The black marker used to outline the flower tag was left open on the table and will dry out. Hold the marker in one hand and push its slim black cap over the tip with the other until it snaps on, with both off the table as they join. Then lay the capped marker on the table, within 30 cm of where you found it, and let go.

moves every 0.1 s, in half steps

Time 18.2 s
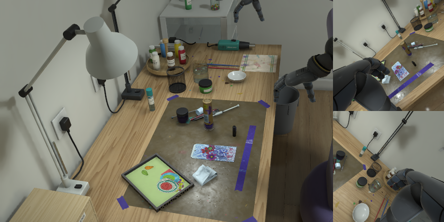C535 R566646606501600500404501529083t517489604i526592607m507592607e628625662 L577658479500600500596500471082t517511604i526408607m507408607e634661425

R504498501 L504496501
R502502501e494516500 L502502501
R499514502e484536499 L499512502e491518503
R499528502e475558501 L499526502e481538507
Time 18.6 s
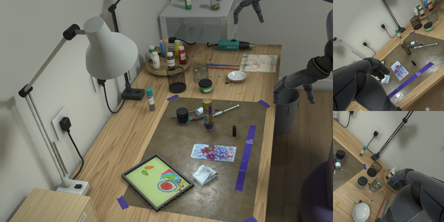C535 R566649606501600500404501529083t517489604i526592607m507592607e627628662 L577661479500600500596500471082t517511604i526408607m507408607e633663425

R499540502e470572502 L499536502e476554510
R499548502e468578501 L501544502e476564512
R501552502500500500500e470580502 L501550502500500500500e480568511
R504546501e472572502 L504546501e483562509
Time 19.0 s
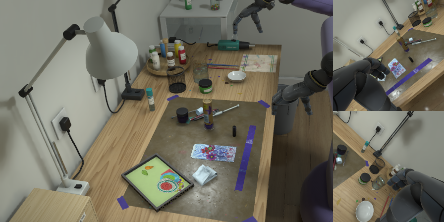C535 R565661606501600500404501529083t517489604i526592607m507592607e620645662 L576672479501600501596500471082t517511604i526408607m507408607e629677427

R504542501e475566501 L504542501e481558509
R504538501e475558501 L502536501e479552508
R502540501e475560501 L502538501e479552508
R502542501498500499500e473562500 L504542501e479556508
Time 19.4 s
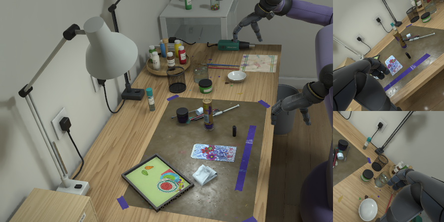C535 R565670606501600499404501529083t517489604i526592607m507592607e615658663 L576681479501600500596499471082t517511604i526408607m507408607e625691429

R504540501e475558501 L504540501e478554510
R504538501e480546504 L504536501e478552510
R504534501e485534508 L504534501e481550509
R504532501e486528511 L504534501e481546507
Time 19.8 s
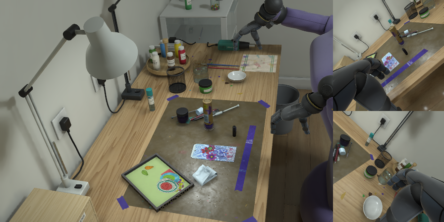C535 R565679606501600499404502529083t517489604i526592607m507592607e610668664 L576690479501600500596500470082t517511604i526408607m507408607e621703431

R506534502e484530510 L504536499e484546506
R506532500502500501500e483530507 L506532500e486542504
R506520500e486522504 L506520500e487528500
R506506500e493510504 L506506500e494512498
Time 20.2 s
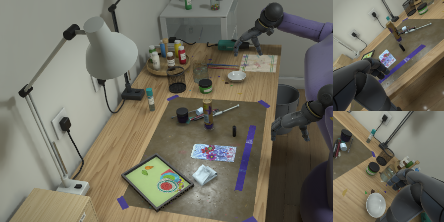C535 R566685606501600500404501529083t517489604i526592607m507592607e607674666 L577697479501600500596500471082t517511604i526408607m507408607e617712432

R506498500499500502500 Le501502498
hold
L502498501500500500500
L501500502
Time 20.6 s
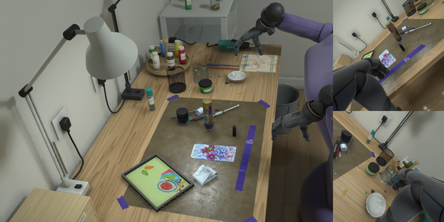C535 R566685606500600500404500529083t517489604i526592607m507592607e607674666 L577697479500600500596500471082t517511604i526408607m507408607e617713432

hold
R502498501498500499500 L500498506500502500500
R500498500497502497500t500501500i500499500m500499500e502494501 L495498515500504500500t500499500i500501500m500501500
R494496498492506493500t500511501i500488500m500488500e505486504 L489498530500508500500t500496501i500505500m500505500e500476494
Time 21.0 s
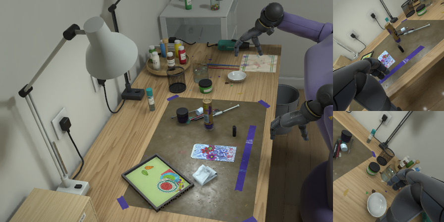C535 R566685606502600498405503530083t517490604i526591607m507591607e607673666 L576697481501600501595500468082t517510604i526409607m507409607e617712432

R490494497488510492500e506484502 L484498545499512502500
R489494497483512489500t500515501i500489500m500489500e506484502 L477496564499518502500t500492501i500505500m500505500
R484496497479516485500t500513500i500489500m500489500e504484499 L468496580500524500500t500493501i500505500m500505500
R482494497476518482500t500513500i500488500m500488500e503486497 L463498589500526500500t500494500i500505500m500505500
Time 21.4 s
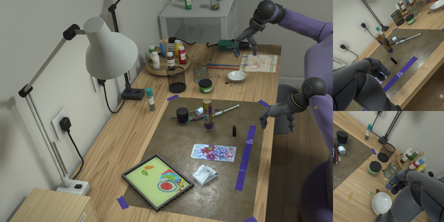C535 R562684604511598483409517539054t517506606i526576607m507576607e608669666 L570697496501600500589499454071t517502606i526415607m507415607e614701431

R481492492474518482500t500513500i500488500m500488500e502486494 L462500593502526501500t500496500i500505500m500505500
R481492492476518482500t500512500i500488500m500488500e502488494 L461498595501528502500t500496500i500505500m500505500
R481494492476518482500t500501500i500499500m500499500e500492494 L461498597499528502500t500495500i500505500m500505500
R481494492474518482500t501508498i500493498m500497499e498496493 L463498597499526502500t500495500i500505500m500505500
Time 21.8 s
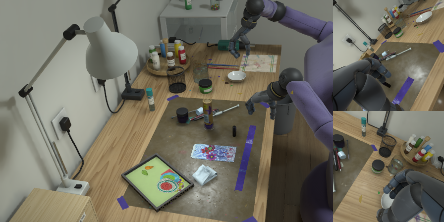C535 R558683602521591463419537546034t517516606i526566607m507566607e609665665 L561697516501600499578499437061t517497606i526421607m507421607e606679434

R481494492474518482500t500502500i500495500m500495500 L463498597502526501500t500495500i500505500m500505500
R483494493476518482500i500495500m500495500 L461498595502526501500t500495500i500505500m500505500
R483494493476518482500i500499500m500499500 L461498595501524502500t500496500i500505500m500505500
R483494495474520482500t501514497i500491497m500496499 L461496597501524502500t500496500i500505500m500505500e437444579
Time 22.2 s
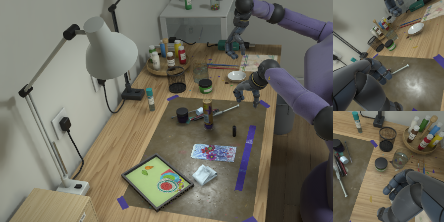C535 R554682600526578444433557547027t517519606i526561606m507561606e607667663 L552697537500600499565499424050t517492606i526427607m507427607e594660447

R483494493474520484500t500499500i500499500m500499500 L463496597502524501500t500496500i500505500m500505500e436460583
R481496492476518482500t500508498i500493498m500496499 L461498595502522501500t500496500i500505500m500505500e439470586
R483494493476518482500t499495501i500502501m500502501 L462500591501522502500t500496500i500505500m500505500e443480585
R484494491474518482500 L466506580501520502500t500496500i500505500m500505500e448494576
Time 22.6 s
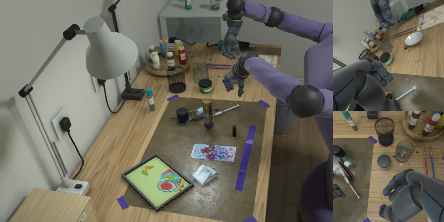C535 R549681597527562426448574543019t517524605i526558606m507558606e605670661 L543697557500600500551500414040t517488606i526433607m507433607e581652465

R484496491474518482500 L468516564500516500500t500496500i500505500m500505500
R484494491476518482500 L472524544500510500500t500496500i500505500m500505500
R484496491476520482500 L480530525500506500500t500502500i500505500m500505500
R484496489476520482500 L486528511502504501500i500505500m500505500
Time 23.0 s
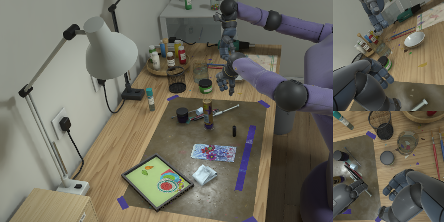C535 R545680595522543413465587534023t516521605i526560607m507560607e603674659 L537703566501600500545500411031t517486606i526439607m507439607e574654476

R486496490474518482500 L492526500i500505500m500505500
R484494491474518482500 L495518496i500505500m500505500
R484494491476518482500 L499508498i500505500m500505500
R486496490476518482500 Li500505500m500505500
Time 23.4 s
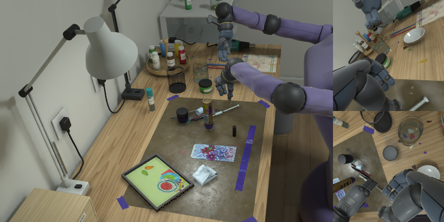C535 R541678592514523404482596521023t516521605i526560607m507560607e602678658 L536707566500600500544500410028t517488606i526445607m507445607e573656476

R486496490475518484500 Li500505500m500505500
R488496492477516485500 Li500505500m500505500
R492496493483514487500 Li500505500m500505500
R495496494488510492500 Li500505500m500505500
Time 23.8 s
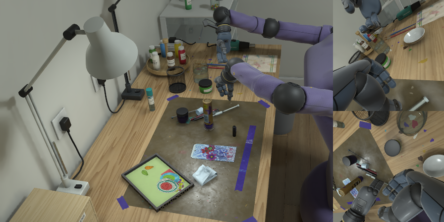C535 R537678590504507400495600507024t516521605i526560607m507560607e601682658 L536707566500600500545500410022t517488606i526451607m507451607e573656476

R497496497491506495500 Li500505500m500505500
Lt500495500i500501500m500501500
Lt501485498i500506497m500503498
R504498499500500500500 Lt500491500i500502500m500502500
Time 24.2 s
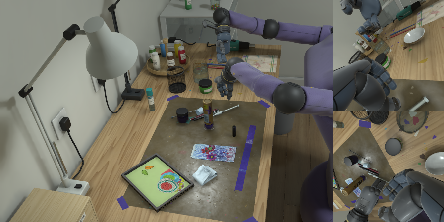C535 R537678590503504400497600504024t516521605i526560607m507560607e601684658 L536707565500600500545500410010t517480605i526455606m507455606e573656476

Lt500493500i500502500m500502500
R502498501 Lt499495501
Lt499495500
Lt500494500
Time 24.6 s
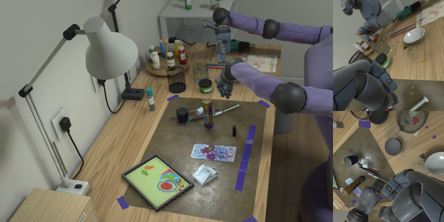C535 R537678590503504400497600504024t516521605i526560607m507560607e601684658 L536707565500600500545500410003t517474606i526456606m507456606e573656476

L504496501t500494500
Lt500494500
Lt500494500
Lt500494500
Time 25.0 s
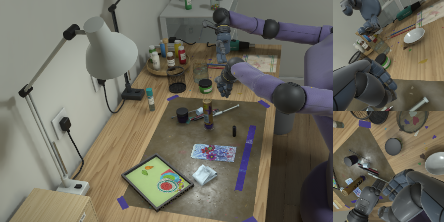C535 R537678590503504400497600504024t516521605i526560607m507560607e601684658 L536707566500600500545500410000t517468606i526456606m507456606e573655476

Lt500496499i500502499m500501500
L502500499t502484494i500511495m500506498
L501512496t503473486i500518489m500511495
L500526494t504473485i500518488m500510495
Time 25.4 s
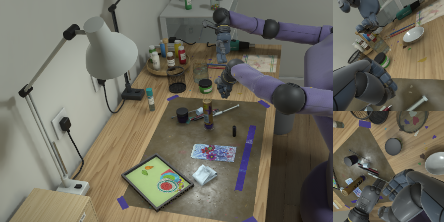C535 R537678590503504400497600504024t516521605i526560607m507560607e601684658 L536709565500600500544500410000t517463604i526458605m507458605e573656475

L498540491499500502500t503481491i500513493m500506497
L499546489t501490495i500507496m500503499
L498538491t500498498i500502499m500499500
L498526493t499502500i500499500m500498501
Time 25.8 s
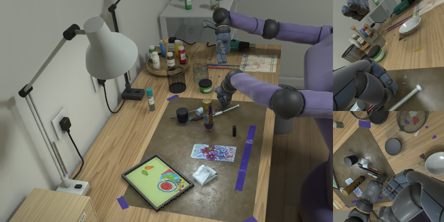C535 R537678590503504400497600504024t516521605i526560607m507560607e601684658 L535718563500600500545500410000t517464604i526458606m507458606e572659474

L495512490
L492502485498500499500i500499500
L491498487t500503500i500496501m500495501
L492496491t500509500i500490501m500489501
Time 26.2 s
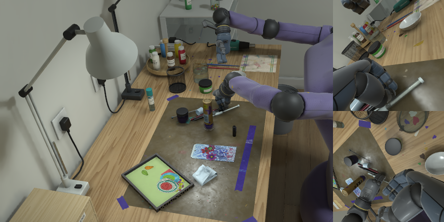C535 R537678590503504400497600504024t516521605i526560607m507560607e601684658 L533719561500600500544500410000t516466604i526455607m507455607e572661473

Lt499512501i500487501m500487501
L499498498t500510501i500489500
L500498500i500492500m500494500
Lt500502500i500495499
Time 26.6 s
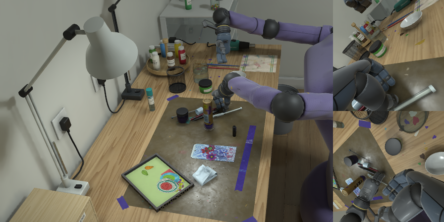C535 R537678590503504400497600504024t516521605i526560607m507560607e601684658 L532719560500600500545500410018t516477605i526443607m507443607e572661473

hold
L502498501
Lt501499500i500499499m500501500
L500498500
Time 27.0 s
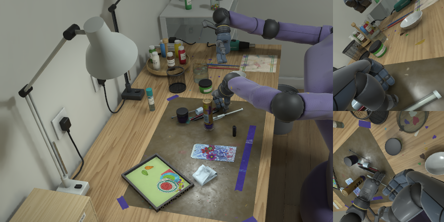C535 R537678590503504400497600504024t516521605i526560607m507560607e601684658 L532719560500600500545500410019t516476605i526442606m507442606e572661473

L494498498
L489498495
L484498491i500500499m500501500
L482498490t500497499i500502499
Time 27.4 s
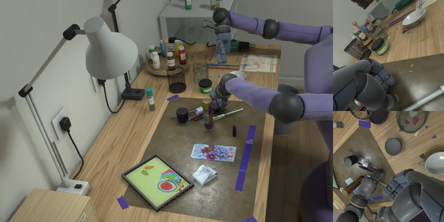C535 R537678590503504400497600504024t516521605i526560607m507560607e601684658 L529719559500600500545500410018t517476605i526443606m507443606e571662473

L482498490t501492498i500506498m500503499
L482498490t501487496i500509497m500504499
L486498492t501489497
L491500495t500494498m500502500
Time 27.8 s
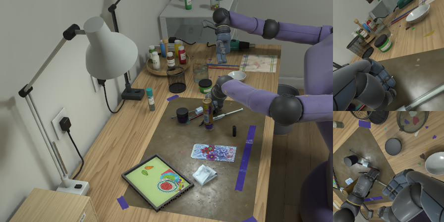C535 R537678590503504400497600504024t516521605i526560607m507560607e601684658 L525719557500600500544500410003t518466603i526447605m507447605e571664472

L495502496t499504502i500500501m500498502
Lt498506502i500498501
Lt498506502m500497501
Lt499503501i500499501m500498501
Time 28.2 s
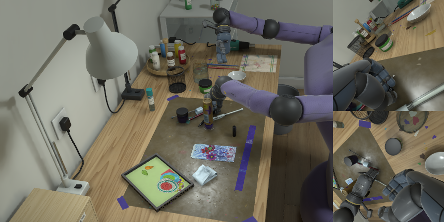C535 R537678590503504400497600504024t516521605i526560607m507560607e601684658 L524719557500600500544500410008t517470604i526446605m507446605e570664472

Lt499504501i500498501m500497501
hold
Lt500505501i500498501
L502500501i500497501m500497501
L502496501500496500500t500505501m500497501
L502494501500486500500t500505501i500497501m500497501
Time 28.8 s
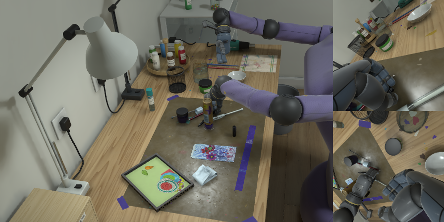C535 R537678590503504400497600504024t516521605i526560607m507560607e601684658 L524719557500600500545500411014t517474605i526444606m507444606e570664473

L502492501499474502500i500497500
L503494503499468502500
R504496501 L503496505500466500500m500499500e501480519
L501496504500464500500e498492512
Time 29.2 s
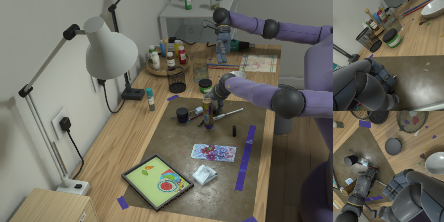C535 R537678590503504400497600504024t516521605i526560607m507560607e601684658 L524719557500600500564500423020t517478606i526442607m507442607e572658474

L499496502500468500500e494500513
L497496497500480500500
L495496490500492500500
L493500489
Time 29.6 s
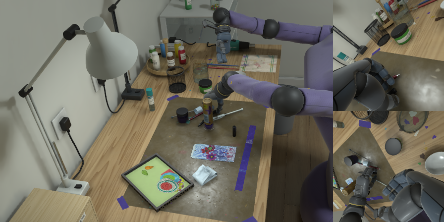C535 R537677590503504400497600504024t516521605i526560607m507560607e601683658 L523718556500600499576500435020t517478606i526442607m507442607e572658475

L494502492
L499502496
hold
L502500499
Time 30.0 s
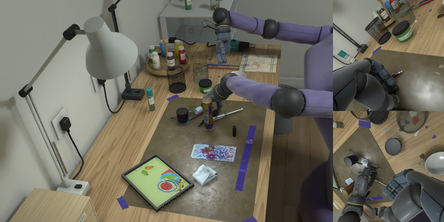C535 R537678590503504400497600504024t516521605i526560607m507560607e601683658 L522719555500600500576500435020t517478606i526442607m507442607e572658474

hold
Lt499500500
hold
Lt499494500i500505500m500505500
hold
L502500501i500505500m500505500
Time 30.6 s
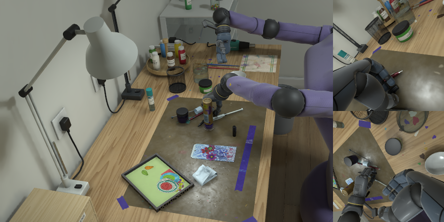C535 R537678590503504400497600504024t516521605i526560607m507560607e601683658 L522719555500600499576499435014t517475606i526445607m507445607e572658474

Lt500494500i500505500m500505500
Lt500494500i500505500m500505500
Lt500497500i500505500m500503500
Lt500496498i500501499m500501499
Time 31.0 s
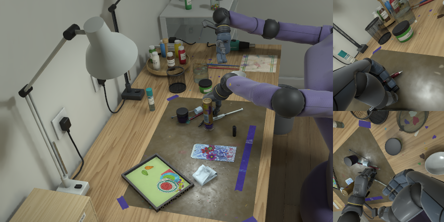C535 R537678590503504400497600504024t516521605i526560607m507560607e601684658 L522719555500600500576499435008t516473607i526449607m507449607e572658474

Lt501492497i500503498m500502499
Lt501491497i500504498
hold
Lm500503499
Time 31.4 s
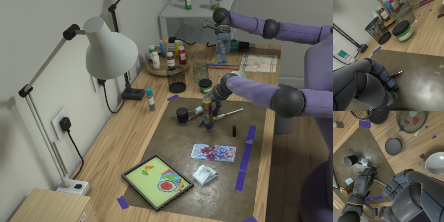C535 R537678590503504400497600504024t516521605i526560607m507560607e601684658 L522719555500600500576500435007t517471606i526449607m507449607e572658474

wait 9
L502496501
L502490501
L502480501
L500466506
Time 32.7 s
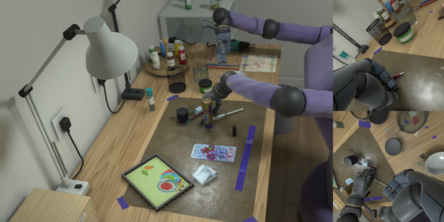C535 R537678590503504400497600504024t516521605i526560607m507560607e601684658 L522717555500600499576499435007t517471606i526449607m507449607e572658474

L496456513
L491446524502502501500
L488436532503504503500
L499428533506504508500
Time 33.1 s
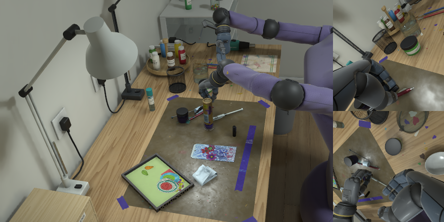C535 R537678590503504400497600504024t516521605i526560607m507560607e601683658 L519705561499600501574502433007t517471606i526449607m507449607e573654478

R502498499 L512420529511506512500e504488507
R501498490498502499500 L531416522518508516500
R496500478497504497500 L545418509521508521500
R490502455492506493500 L557424492524510524500
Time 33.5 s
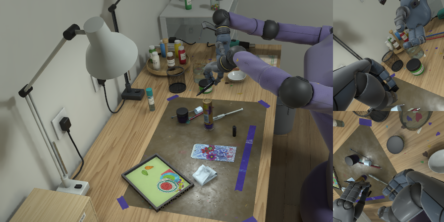C535 R536678587501502400499600502024t516521605i526560607m507560607e600684657 L526687565485598515569521431007t517471606i526449607m507449607e577650474

R484506435488510492500 L562438473525512522500
R479508416486512490500e482508449 L567456451523512521500
R475508409485512487500e483506437 L566466438521512521500
R478506406483512489500e483506432 L559476442518510518500
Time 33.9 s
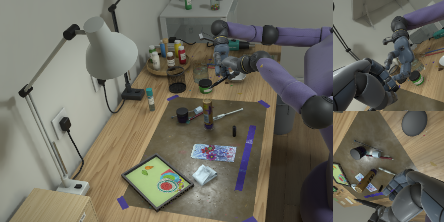C535 R530680568492491401507599491024t516521605i526560607m507560607e597685646 L540678554472590533557544431007t517471606i526449607m507449607e588655455

R483508411484512489500e487500440 L547482456513508512500
R493502427490510493500e492486456 L529488473507506506500
R502496438493506496500e498482466 L514494488503504503500
R511492455e500482479 L507496498
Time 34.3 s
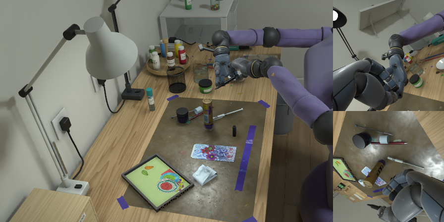C535 R528680552486485402511598483024t516521605i526560607m507560607e595683636 L545676549469586539552550431007t517471606i526449607m507449607e594663446

R516492467498502499500e500484487 L504496499
R515492479e500488492 L502496501
R512494487e500492494
hold
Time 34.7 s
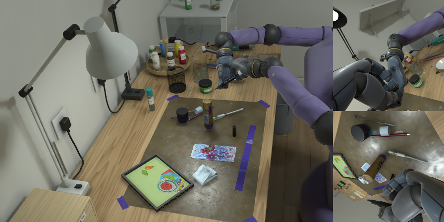C535 R530679547485484402511598483024t516521605i526560607m507560607e596680635 L545676549469587539552550431007t517471606i526449607m507449607e594663446

R502498501
hold
Lt500493499i500505498
hold
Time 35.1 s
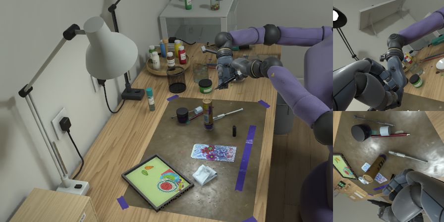C535 R530679547485484402511598483024t516521605i526560607m507560607e596680635 L545676549469587539552550431007t517471606i526449607m507449607e594663446

hold
R506496502
R508496502
hold
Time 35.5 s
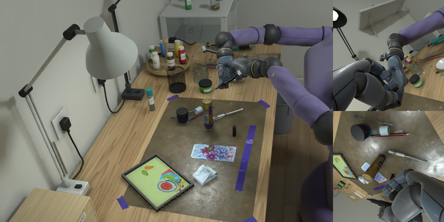C535 R530679547485484402511598482024t516521605i526560607m507560607e596680636 L545676549469587539552550431007t517471606i526449607m507449607e594663446

R505496504
hold
hold
R506500493503498497500t501502500i500499500m500499500
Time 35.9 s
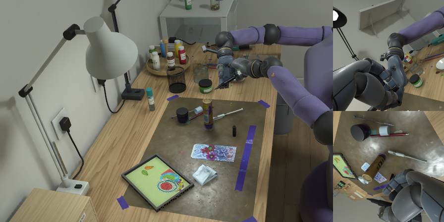C535 R531679548485485402512598483024t516521605i526560607m507560607e596680636 L545676549469587539552550431007t517471606i526449607m507449607e594663446

R508502486504496495500t501506499i500496499m500498499e499490477
R512500481504498495500t500502500i500499500m500499500e500488479
R513498485t500505499i500497499m500498499e500492487
R514496489t500502501i500496501m500496501 L504496501
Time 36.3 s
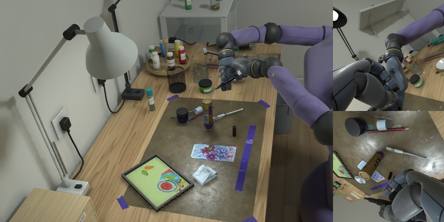C535 R533680544486487402515598485017t517525605i526558606m507558606e596677633 L545676549469587539552550431007t517471606i526449607m507449607e594663446

R510496495i500496500m500496500
Rt500502501i500496501m500496501
Rt500504500i500495500m500495500
Rt500505500i500495500m500495500
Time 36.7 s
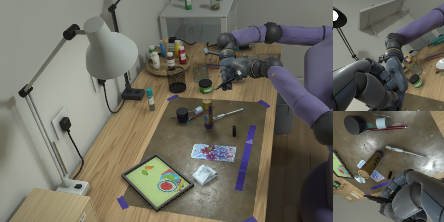C535 R533680543486487402515598485009t517528606i526552607m507552607e596677633 L545676549469587539552550431007t517471606i526449607m507449607e594663446

Rt500503500i500494500m500494500
Rt500500499i500500499m500494500
Rt500504499i500498499m500499499
Rt501509498i500497498m500499499
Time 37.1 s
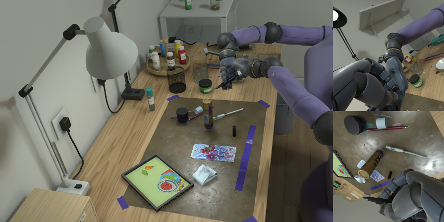C535 R533680543486487402515598485008t517527606i526551607m507551607e596677633 L545676549469587539552550431007t516471606i526449607m507449607e594663446

Rt501513496i500495497m500497498
Ri500494497
Rt501510497i500493497
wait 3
Lt500496499i500502499m500502499
Lt499500500i500499500m500499500
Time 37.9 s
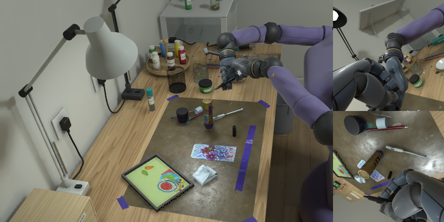C535 R533680543486487402515598485006t517529606i526551607m507551607e596677633 L545676549469587539552550431007t516472606i526449607m507449607e594663446

Lt500502500i500498500m500498500
Lt500504500i500496500m500496500
Lt500508500i500493500m500493500
Lt500506499i500495500m500495500
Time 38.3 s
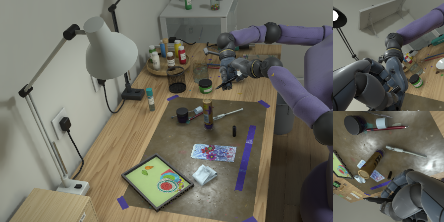C535 R533680543486487402515598485006t516529606i526551607m507551607e596677633 L545676549469587539552550431015t516475607i526445607m507445607e594663446

hold
Lt501501499
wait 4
Lt500499500
hold
hold
hold
L504492499
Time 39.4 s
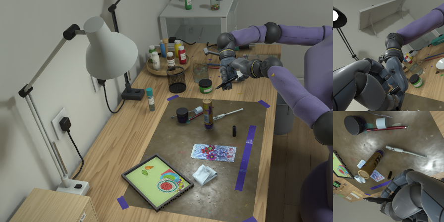C535 R533680543486487402515598485006t516529606i526551607m507551607e596677633 L545676549469587539552550431020t517478605i526442607m507442607e594663446

L509482497
L515474492
R503496503499498502500 L517468484496500499500
R503494505500498506500 L512478474492500493500t500503500i500497500m500497500
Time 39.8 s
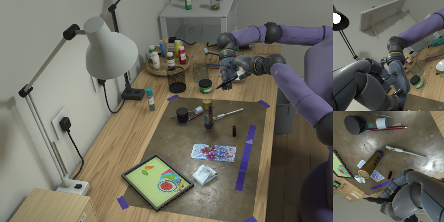C535 R533680543487487402515598485006t516529606i526551607m507551607e596677633 L547672546469587538552549430020t517478605i526442607m507442607e596662445

R504490507500496513500 L501500461487498488500
R503486511498494520500e503494511 L488526448480498484500
R504484516498494529500e504494522 L477546439475498480500
R503482518496492534500e505502525 L471558435471498477500
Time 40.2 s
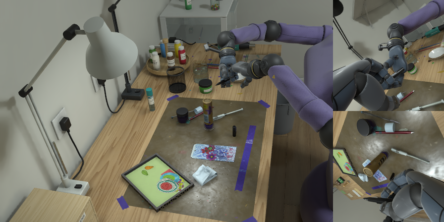C535 R533677545492485401501599485006t516529606i526551607m507551607e596675637 L545677535480595525558532425026t517481605i526439607m507439607e597665442

R503482518495492536500e500512521 L471562435470498476500
R503482518497492537500e499520518 L474562440473500479500
R503482520497492537500 L476562447476500482500
R503480518496492534500 L483558459481498486500
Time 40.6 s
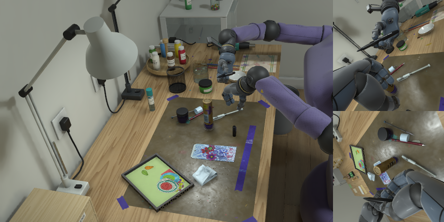C535 R533674549503482402474595482006t516529606i526551607m507551607e597678642 L539692521496600506561507421026t517481605i526439607m507439607e596668442

R506482516497492530500 L493552475488498492500
R504486514499494525500 L499542489
R503488509499496518500 L501528498498500499500
R503492505499498510500t503509497 L502512501
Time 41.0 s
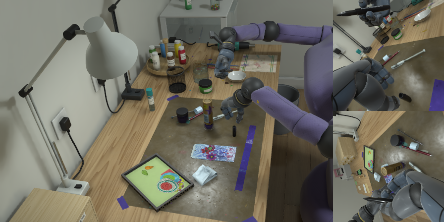C535 R534671552511482402458588479006t516529606i526551607m507551607e597680645 L537702518500600500562500422026t517481605i526439607m507439607e596671441

R503496503499498504500
L502498501
hold
hold
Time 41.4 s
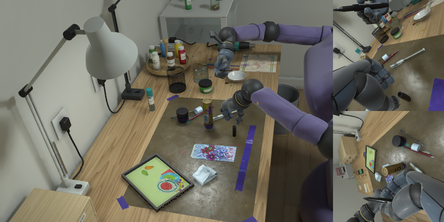C535 R534671552512482403456587478006t517529605i526551607m507551607e597680645 L537703518500600500562500422026t517481605i526439607m507439607e596671441

R503492505500498508500 L505508504t500497500i500502500m500501500
R503488511499496518500 L507520504t500493499i500505499m500503499
R504484516498494529500 L505528504t500498500i500502500m500501500
R503480518496492534500 L505530504t500495499i500504499m500502499
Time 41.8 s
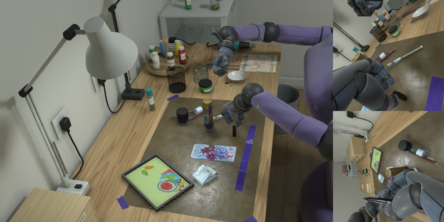C535 R534669554519483403444579475006t517529605i526551607m507551607e597682646 L538708518500600500562500422020t517477605i526441606m507441606e596673441

R503478518495492536500 L503530503t500501500i500501500
R503480520495492536500 L504526501t500496499i500504499m500502499
R505478518497492537500 L504516501t500498501i500504501m500504501
R503480518497492537500e500510500 L504508501
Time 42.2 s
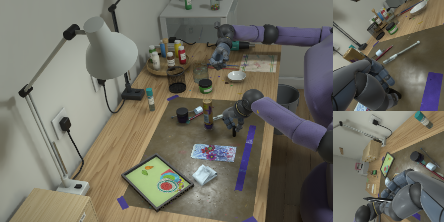C535 R534665558529487405426560469006t517529605i526551607m507551607e597685648 L538713518500600500562500422014t517474605i526445606m507445606e596675440

R503478518495492536500 Lt500498501i500504501m500504501e493506502
R503478518496492534500 Lt500496500i500505500m500505500
R505480518496490534500 Lt500495500i500506500m500506500
R505480518497490537500 Lt500495500i500506500m500506500
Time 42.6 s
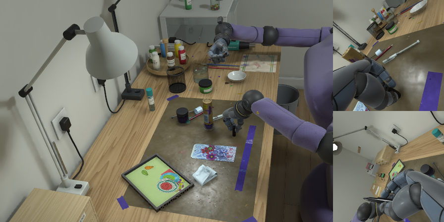C535 R534661562538494408415537462006t517529605i526551607m507551607e597687648 L538714518500600500562500422007t517472606i526449607m507449607e596676440

R505478518497492537500 L502496501t499500500i500506500m500500499
R506480516497492532500 Lt499497499i500502499m500502499
R503486511498494522500 Lt500493498i500504498m500502499
R502490507498498512500 Lt500488496i500506497m500503498
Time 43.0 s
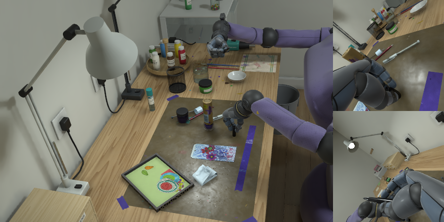C535 R535658565543501410411518458006t517529605i526551607m507551607e597688646 L538714518500600500562500422005t518472606i526451607m507451607e596676440

R505494504498498506500
R506496502499500502500 Li500507497m500504498
hold
Lt499494499i500506498m500504499
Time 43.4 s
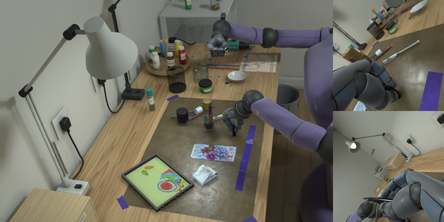C535 R535658565543501410411517458006t517529605i526551607m507551607e597689646 L538713518500600500562500422004t518470605i526451607m507451607e596676440

hold
Lt499493498m500503499
Li500505498
hold
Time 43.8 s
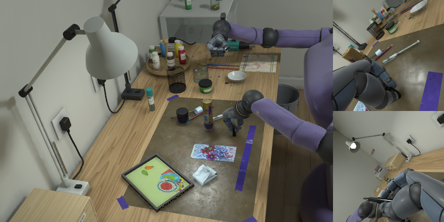C535 R535658565543501410411517458006t517529605i526551607m507551607e597689646 L538713518500600500562500422004t518471606i526451607m507451607e596676440

Rt503512496i500491496m500495498 L502494501t499490497i500506497m500503498
Rt504522491i500484492m500491496 L502488501t500483494i500511494m500506497
Rt505532484i500478487m500487494 L504478501t501475489i500517491m500509496
Ri500478487 L503462503
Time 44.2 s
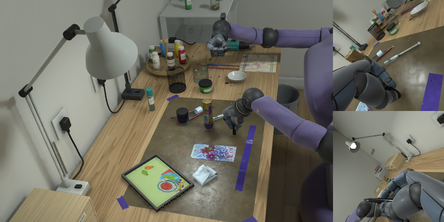C535 R535658565543501410411517458003t517531605i526549606m507549606e597689646 L538711518500600500562500422003t518470606i526452607m507452607e596675440

R503498503 L503446503504498501500
Rt506531484m500488494 L505434506510496501500m500509496
R502498501499498502500 L506428508516494501500
L509426513524490503500
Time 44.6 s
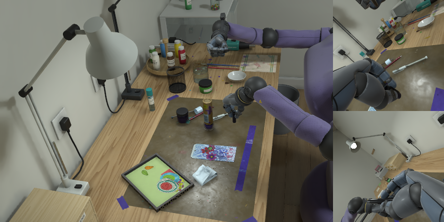C535 R535658565544501410411516457002t516532605i526549606m507549606e597689646 L539697520499600510565508424002t518469605i526451607m507451607e597672440

R504496501500500500500 L510426516530488505500
L512426516532488505500
L512426516534488506500
L512428516534488504500
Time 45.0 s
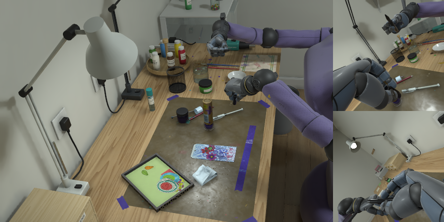C535 R535658565544501410411517457002t516532605i526549606m507549606e597689646 L541681524493594533571528435002t518469605i526451607m507451607e600673438

L512428516534488504500
L514428517532488505500
L514428517532488505500
L511428518534488506500
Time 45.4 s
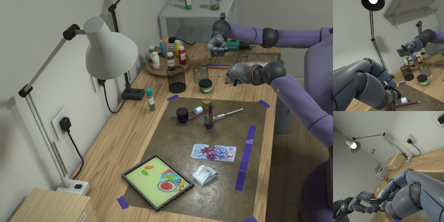C535 R535658565544501410411517457002t516532605i526549606m507549606e597689646 L543665528486582555575545452002t518469605i526451607m507451607e602674437

L513428519534488506500
L513428519534488504500
L513430519534488504500
L513434519532488505500e494492505
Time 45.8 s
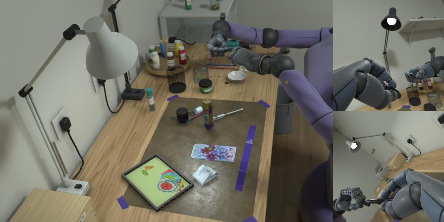C535 R535658565544501410411517457002t516532605i526549606m507549606e597689646 L545650532477565572577557472002t518469605i526451607m507451607e603672436

L513438520530490505500
R504498501 L507454525524492503500
L502474530518494503500
L497494532510496501500
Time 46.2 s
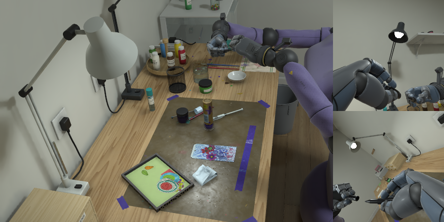C535 R535658565544501410411517457002t516532605i526549606m507549606e597689645 L545642538472552580577563486002t518469605i526451607m507451607e602669438

L493506529
L496510522
L498506514
L500500508
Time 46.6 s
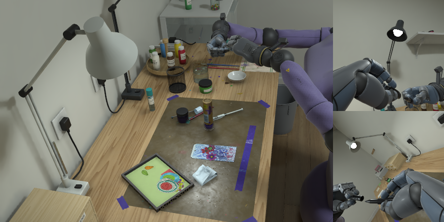C535 R535658565544501410411517457002t516532605i526549606m507549606e597689645 L543644542471552581577562487002t518469605i526451607m507451607e600667440

hold
L504498501
hold
Rt507531484 L504498501501500502500
L508500502503496505500
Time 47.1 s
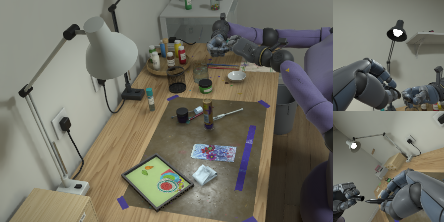C535 R535658565544501410411517457002t516532605i526549606m507549606e597688645 L543644542471551581577563487002t518469605i526451607m507451607e600667440

L511502505506492508500t500477490i500517491
L514504508507490511500
L514506510509490511500
L509506513508492509500
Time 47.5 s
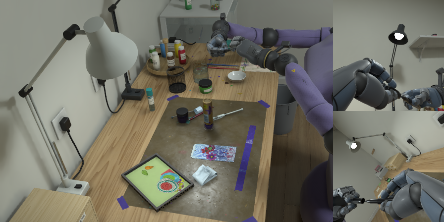C535 R535658565544501410411517457002t517532605i526549606m507549606e597688645 L545645543462545581573569496002t518469605i526451607m507451607e599668440

L504508516
L499508518
L497508518
L494508519
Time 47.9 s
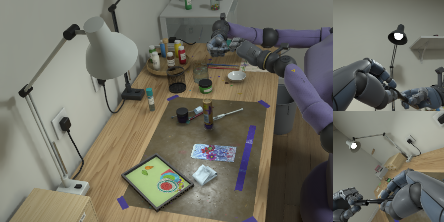C535 R535658565544501410411517457002t516532605i526549606m507549606e597688645 L545648547460543581572570499002t518469605i526452607m507451607e597667441

L493510523
L493512525500500500500t500474488i500519489m500510495
L491514524t501471486i500521488m500511495
L492508519t500477490i500517491m500509496
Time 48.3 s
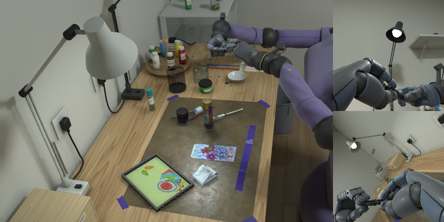C535 R535658565544501410411517457001t518532605i526549606m507549606e597688645 L542651551460543581572570499002t518470605i526452607m507452607e594666444

L495506517
L497504516
L497506518t500474487i500518489m500510495
L496508520t501471486i500520488m500511495
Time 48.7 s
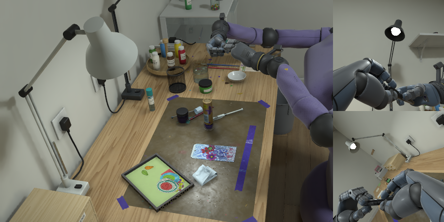C535 R534659566543501410411517458001t518532605i526548606m507548606e597689646 L541652554459542581571570500002t518470605i526452606m507452606e592665446

L496510522t502468483i500522486m500512494
L495512524
L494514525i500521487
Rt504531483 L494514525t504468483
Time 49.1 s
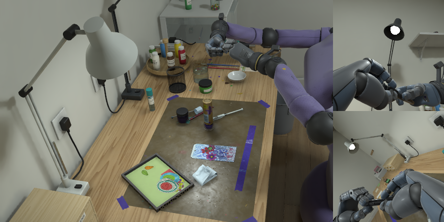C535 R533659568542501409411517458001t517532605i526548605m507548605e597689646 L539653556459542581571570500001t517470605i526453606m507453606e590664448

L497514524
hold
hold
hold
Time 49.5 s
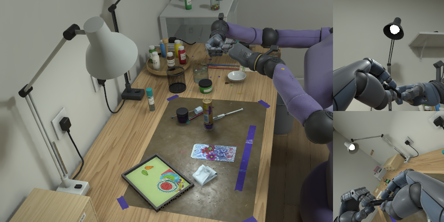C535 R533659568542501409411517458001t515532605i526548605m507548605e597689646 L539654557459541581571570500001t517469605i526453605m507453605e589664449

L504504507
L506498500
L510494495
L511492491
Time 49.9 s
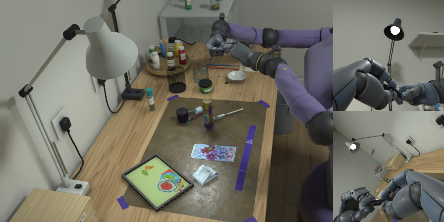C535 R534658566543501410411517457001t516532605i526548605m507548605e597689646 L541653555459542581571570500001t517469605i526453605m507453605e591664447

L510490488
L510488486
L509488490
hold
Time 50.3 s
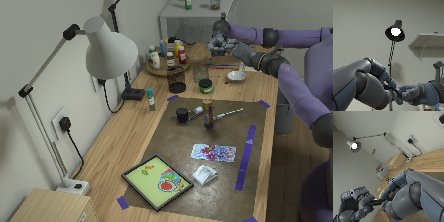C535 R535658564544501410411516457001t516532605i526548605m507548605e597689645 L542652553460543581572570499001t517469605i526453606m507453606e593665445

hold
Lt503475489i500516491m500509496
Lt501491498i500506498m500503499
Lt500501500i500499500m500499500
Lt500503500i500497500m500497500
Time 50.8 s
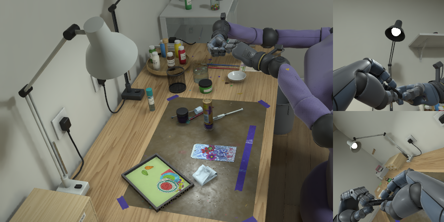C535 R535658564544501410411516457001t516532605i526548605m507548605e597689645 L542651552460543581572570499005t517472606i526452606m507452606e593665445

Lt500504499i500495499m500495499
Lt500508499i500490500m500489500
Lt500507499m500489500
L502498501t500504500m500493501
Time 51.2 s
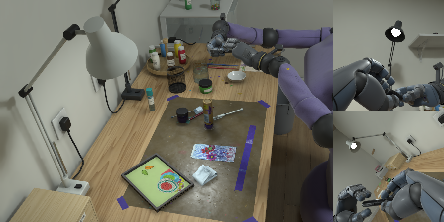C535 R535658565544501410411517457001t516532605i526548606m507548606e597689645 L542651552460542581571570499022t517479605i526442606m507442606e593665445

Lm500498500
Lt500499500
Lt500499500
hold
Rt504531483i500480488
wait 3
L504494499
L507488490
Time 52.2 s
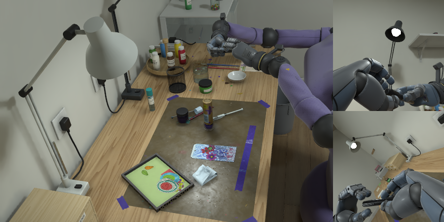C535 R535658565544501410411517457001t516532605i526548606m507548606e597688645 L542651552460543581572570499022t517479605i526441606m507441606e593665445

L513482479t500507500i500493500m500493500
R506500502502500501500 L521470465t500509500i500491500m500491500
R510508503503502503500 L526456454
R519528506510506507500 L527440445
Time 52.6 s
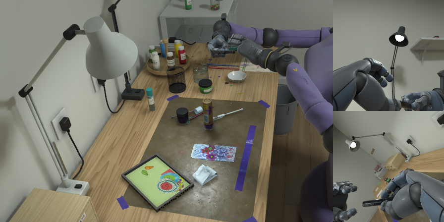C535 R536660565543504410410516459001t516532605i526548606m507548606e597689647 L546644543460542581572570499038t517487605i526433606m507433606e599667440

R528548511517508511500 L525430445
R537564515523510515500e520518560 L521438456
R542576515528512519500e526512568 L518452468
R544582513529512521500e529508563 L511472483
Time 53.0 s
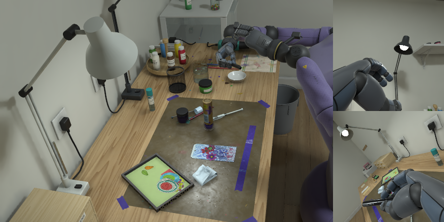C535 R543676568533526409406512469001t516532605i526548606m507548606e601692660 L550632534460543581571570499040t517488605i526432606m507432606e604669437

R546580514529512521500 L504488495
R546580514530512519500t503530484
R546582514530512519500 L501498502500498500500
R544580513530512519500
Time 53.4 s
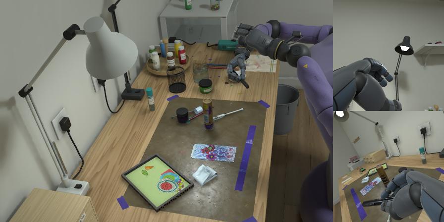C535 R552696571519549415402503480001t516532605i526548606m507548606e609691672 L550632534459543581572570499040t517488605i526432606m507432606e605669437

R544578513528512519500 L504496501
R537574509525510516500
R527568506519508512500e507518511
R515554505510504507500e505522506
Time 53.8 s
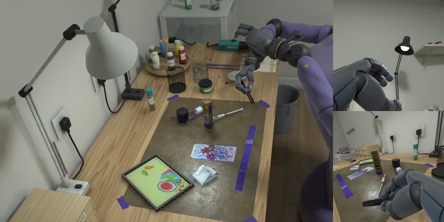C535 R559712573507564423401495486001t516532605i526548606m507548606e612692677 L550632534459543581572570499040t517488605i526432606m507432606e605669437

R508542502e503524503
R504530501
R502518501
R502510501
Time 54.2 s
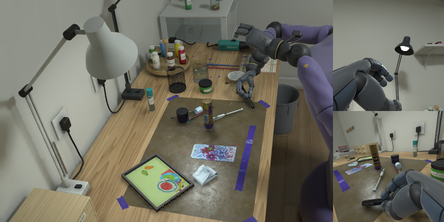C535 R559718573507564423401494486001t516532605i526548606m507548606e613696677 L550632534459543581571570499040t517488605i526432606m507432606e605669437

R502508499502500501500
hold
hold
hold
R502506499
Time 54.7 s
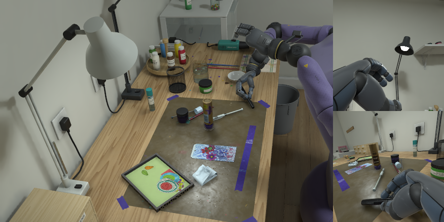C535 R559718573507564423401494486001t516532605i526548606m507548606e613697677 L550632534459543581572570499040t517488605i526432606m507432606e605669437

R502508499
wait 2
R502504499
hold
Rt501524489i500484491m500492496
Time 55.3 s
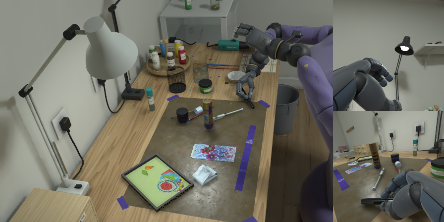C535 R559719573507564423401494486001t516532605i526548606m507548606e613698677 L550632534459543581572570499040t517488605i526432606m507432606e605669437

Rt500508497i500494498m500497499
Rt500499500i500501500m500501500
Rt500497500i500503500m500503500
Rt500496500i500506500m500506500
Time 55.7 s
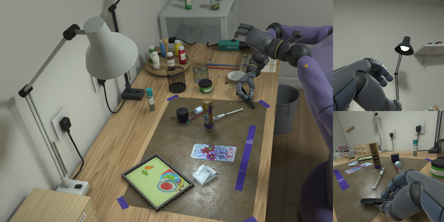C535 R559719573507564423401494486006t516528606i526549605m507549605e613698677 L550632534459543581572570499040t517488605i526432606m507432606e605669437

Rt500491500i500512501m500512501
Rt501490499i500514501m500514501
Rt501494500i500509501m500513501
Rt501498500i500504501m500512501
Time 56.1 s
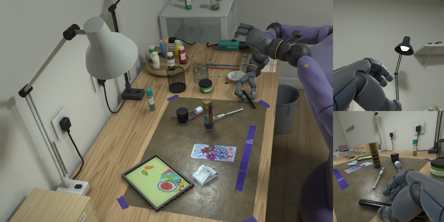C535 R559719573507565424401494486024t517519605i526559605m507559605e613698677 L550632534459543581572570499040t517488605i526432606m507432606e605669437

Rt500501500
Rm500510501
Rt500501500m500510502
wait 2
Rm500510502
hold
R501500496m500511503
R501498496
R501494496
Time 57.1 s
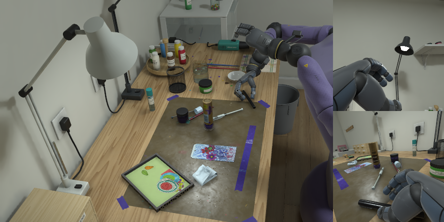C535 R559719573507565424401494487027t517520605i526563607m507563607e613697678 L550632534459543581572570499040t517488605i526432606m507432606e605669437

R501480496
R502460501t500493500i500504499m500515500
R503438511t500490500i500506499m500509499
R502424521m500505499
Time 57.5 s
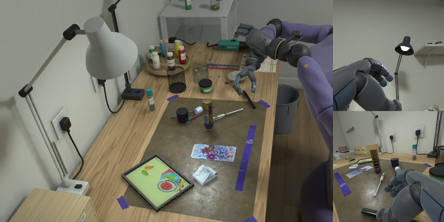C535 R559710574507565424401495486042t517514605i526571607m507571607e613693678 L550632534459542581572570499040t517488605i526432606m507432606e605669437

R500414529t500494500e514446515
R498414535m500499500e518448516
R500432529e517462513
R501456519e508482507
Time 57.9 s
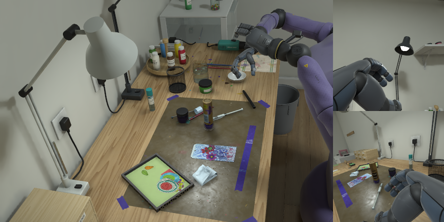C535 R558694581507565424401494486045t517510605i526571606m507571606e617682681 L550632534459543581571570499040t517488605i526432606m507432606e605669437

R502476509
hold
hold
hold
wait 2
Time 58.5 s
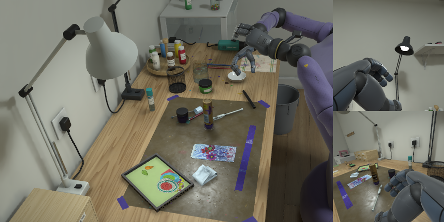C535 R558692581507565424401495486045t517510605i526570606m507570606e617681682 L550632534459543581572570499040t517488605i526432606m507432606e605669437

hold
R501498498
hold
hold
hold
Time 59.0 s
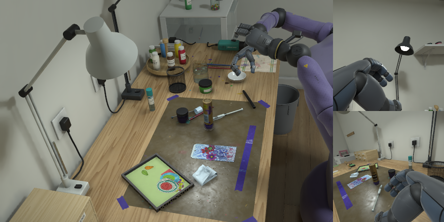C535 R558692581507565424401495486045t517510605i526570606m507570606e617681681 L550632534459543581572570499040t517488605i526432606m507432606e605669437

R504498501
hold
hold
R502498501
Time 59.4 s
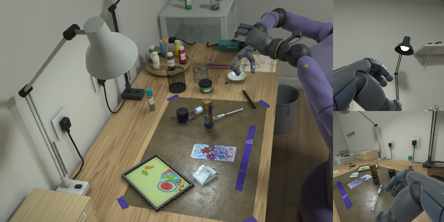C535 R558693581507565424401494486045t517510605i526570606m507570606e617681681 L550632534459543581572570499040t517488605i526432606m507432606e605669437

hold
hold
hold
hold
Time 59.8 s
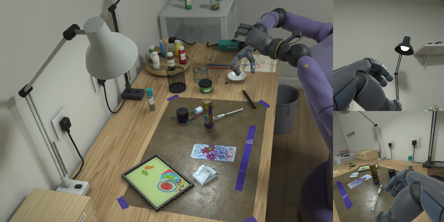C535 R558693581507565424401495486045t517510605i526570606m507570606e617681681 L550632534459543581572570499040t517488605i526432606m507432606e605669437

done
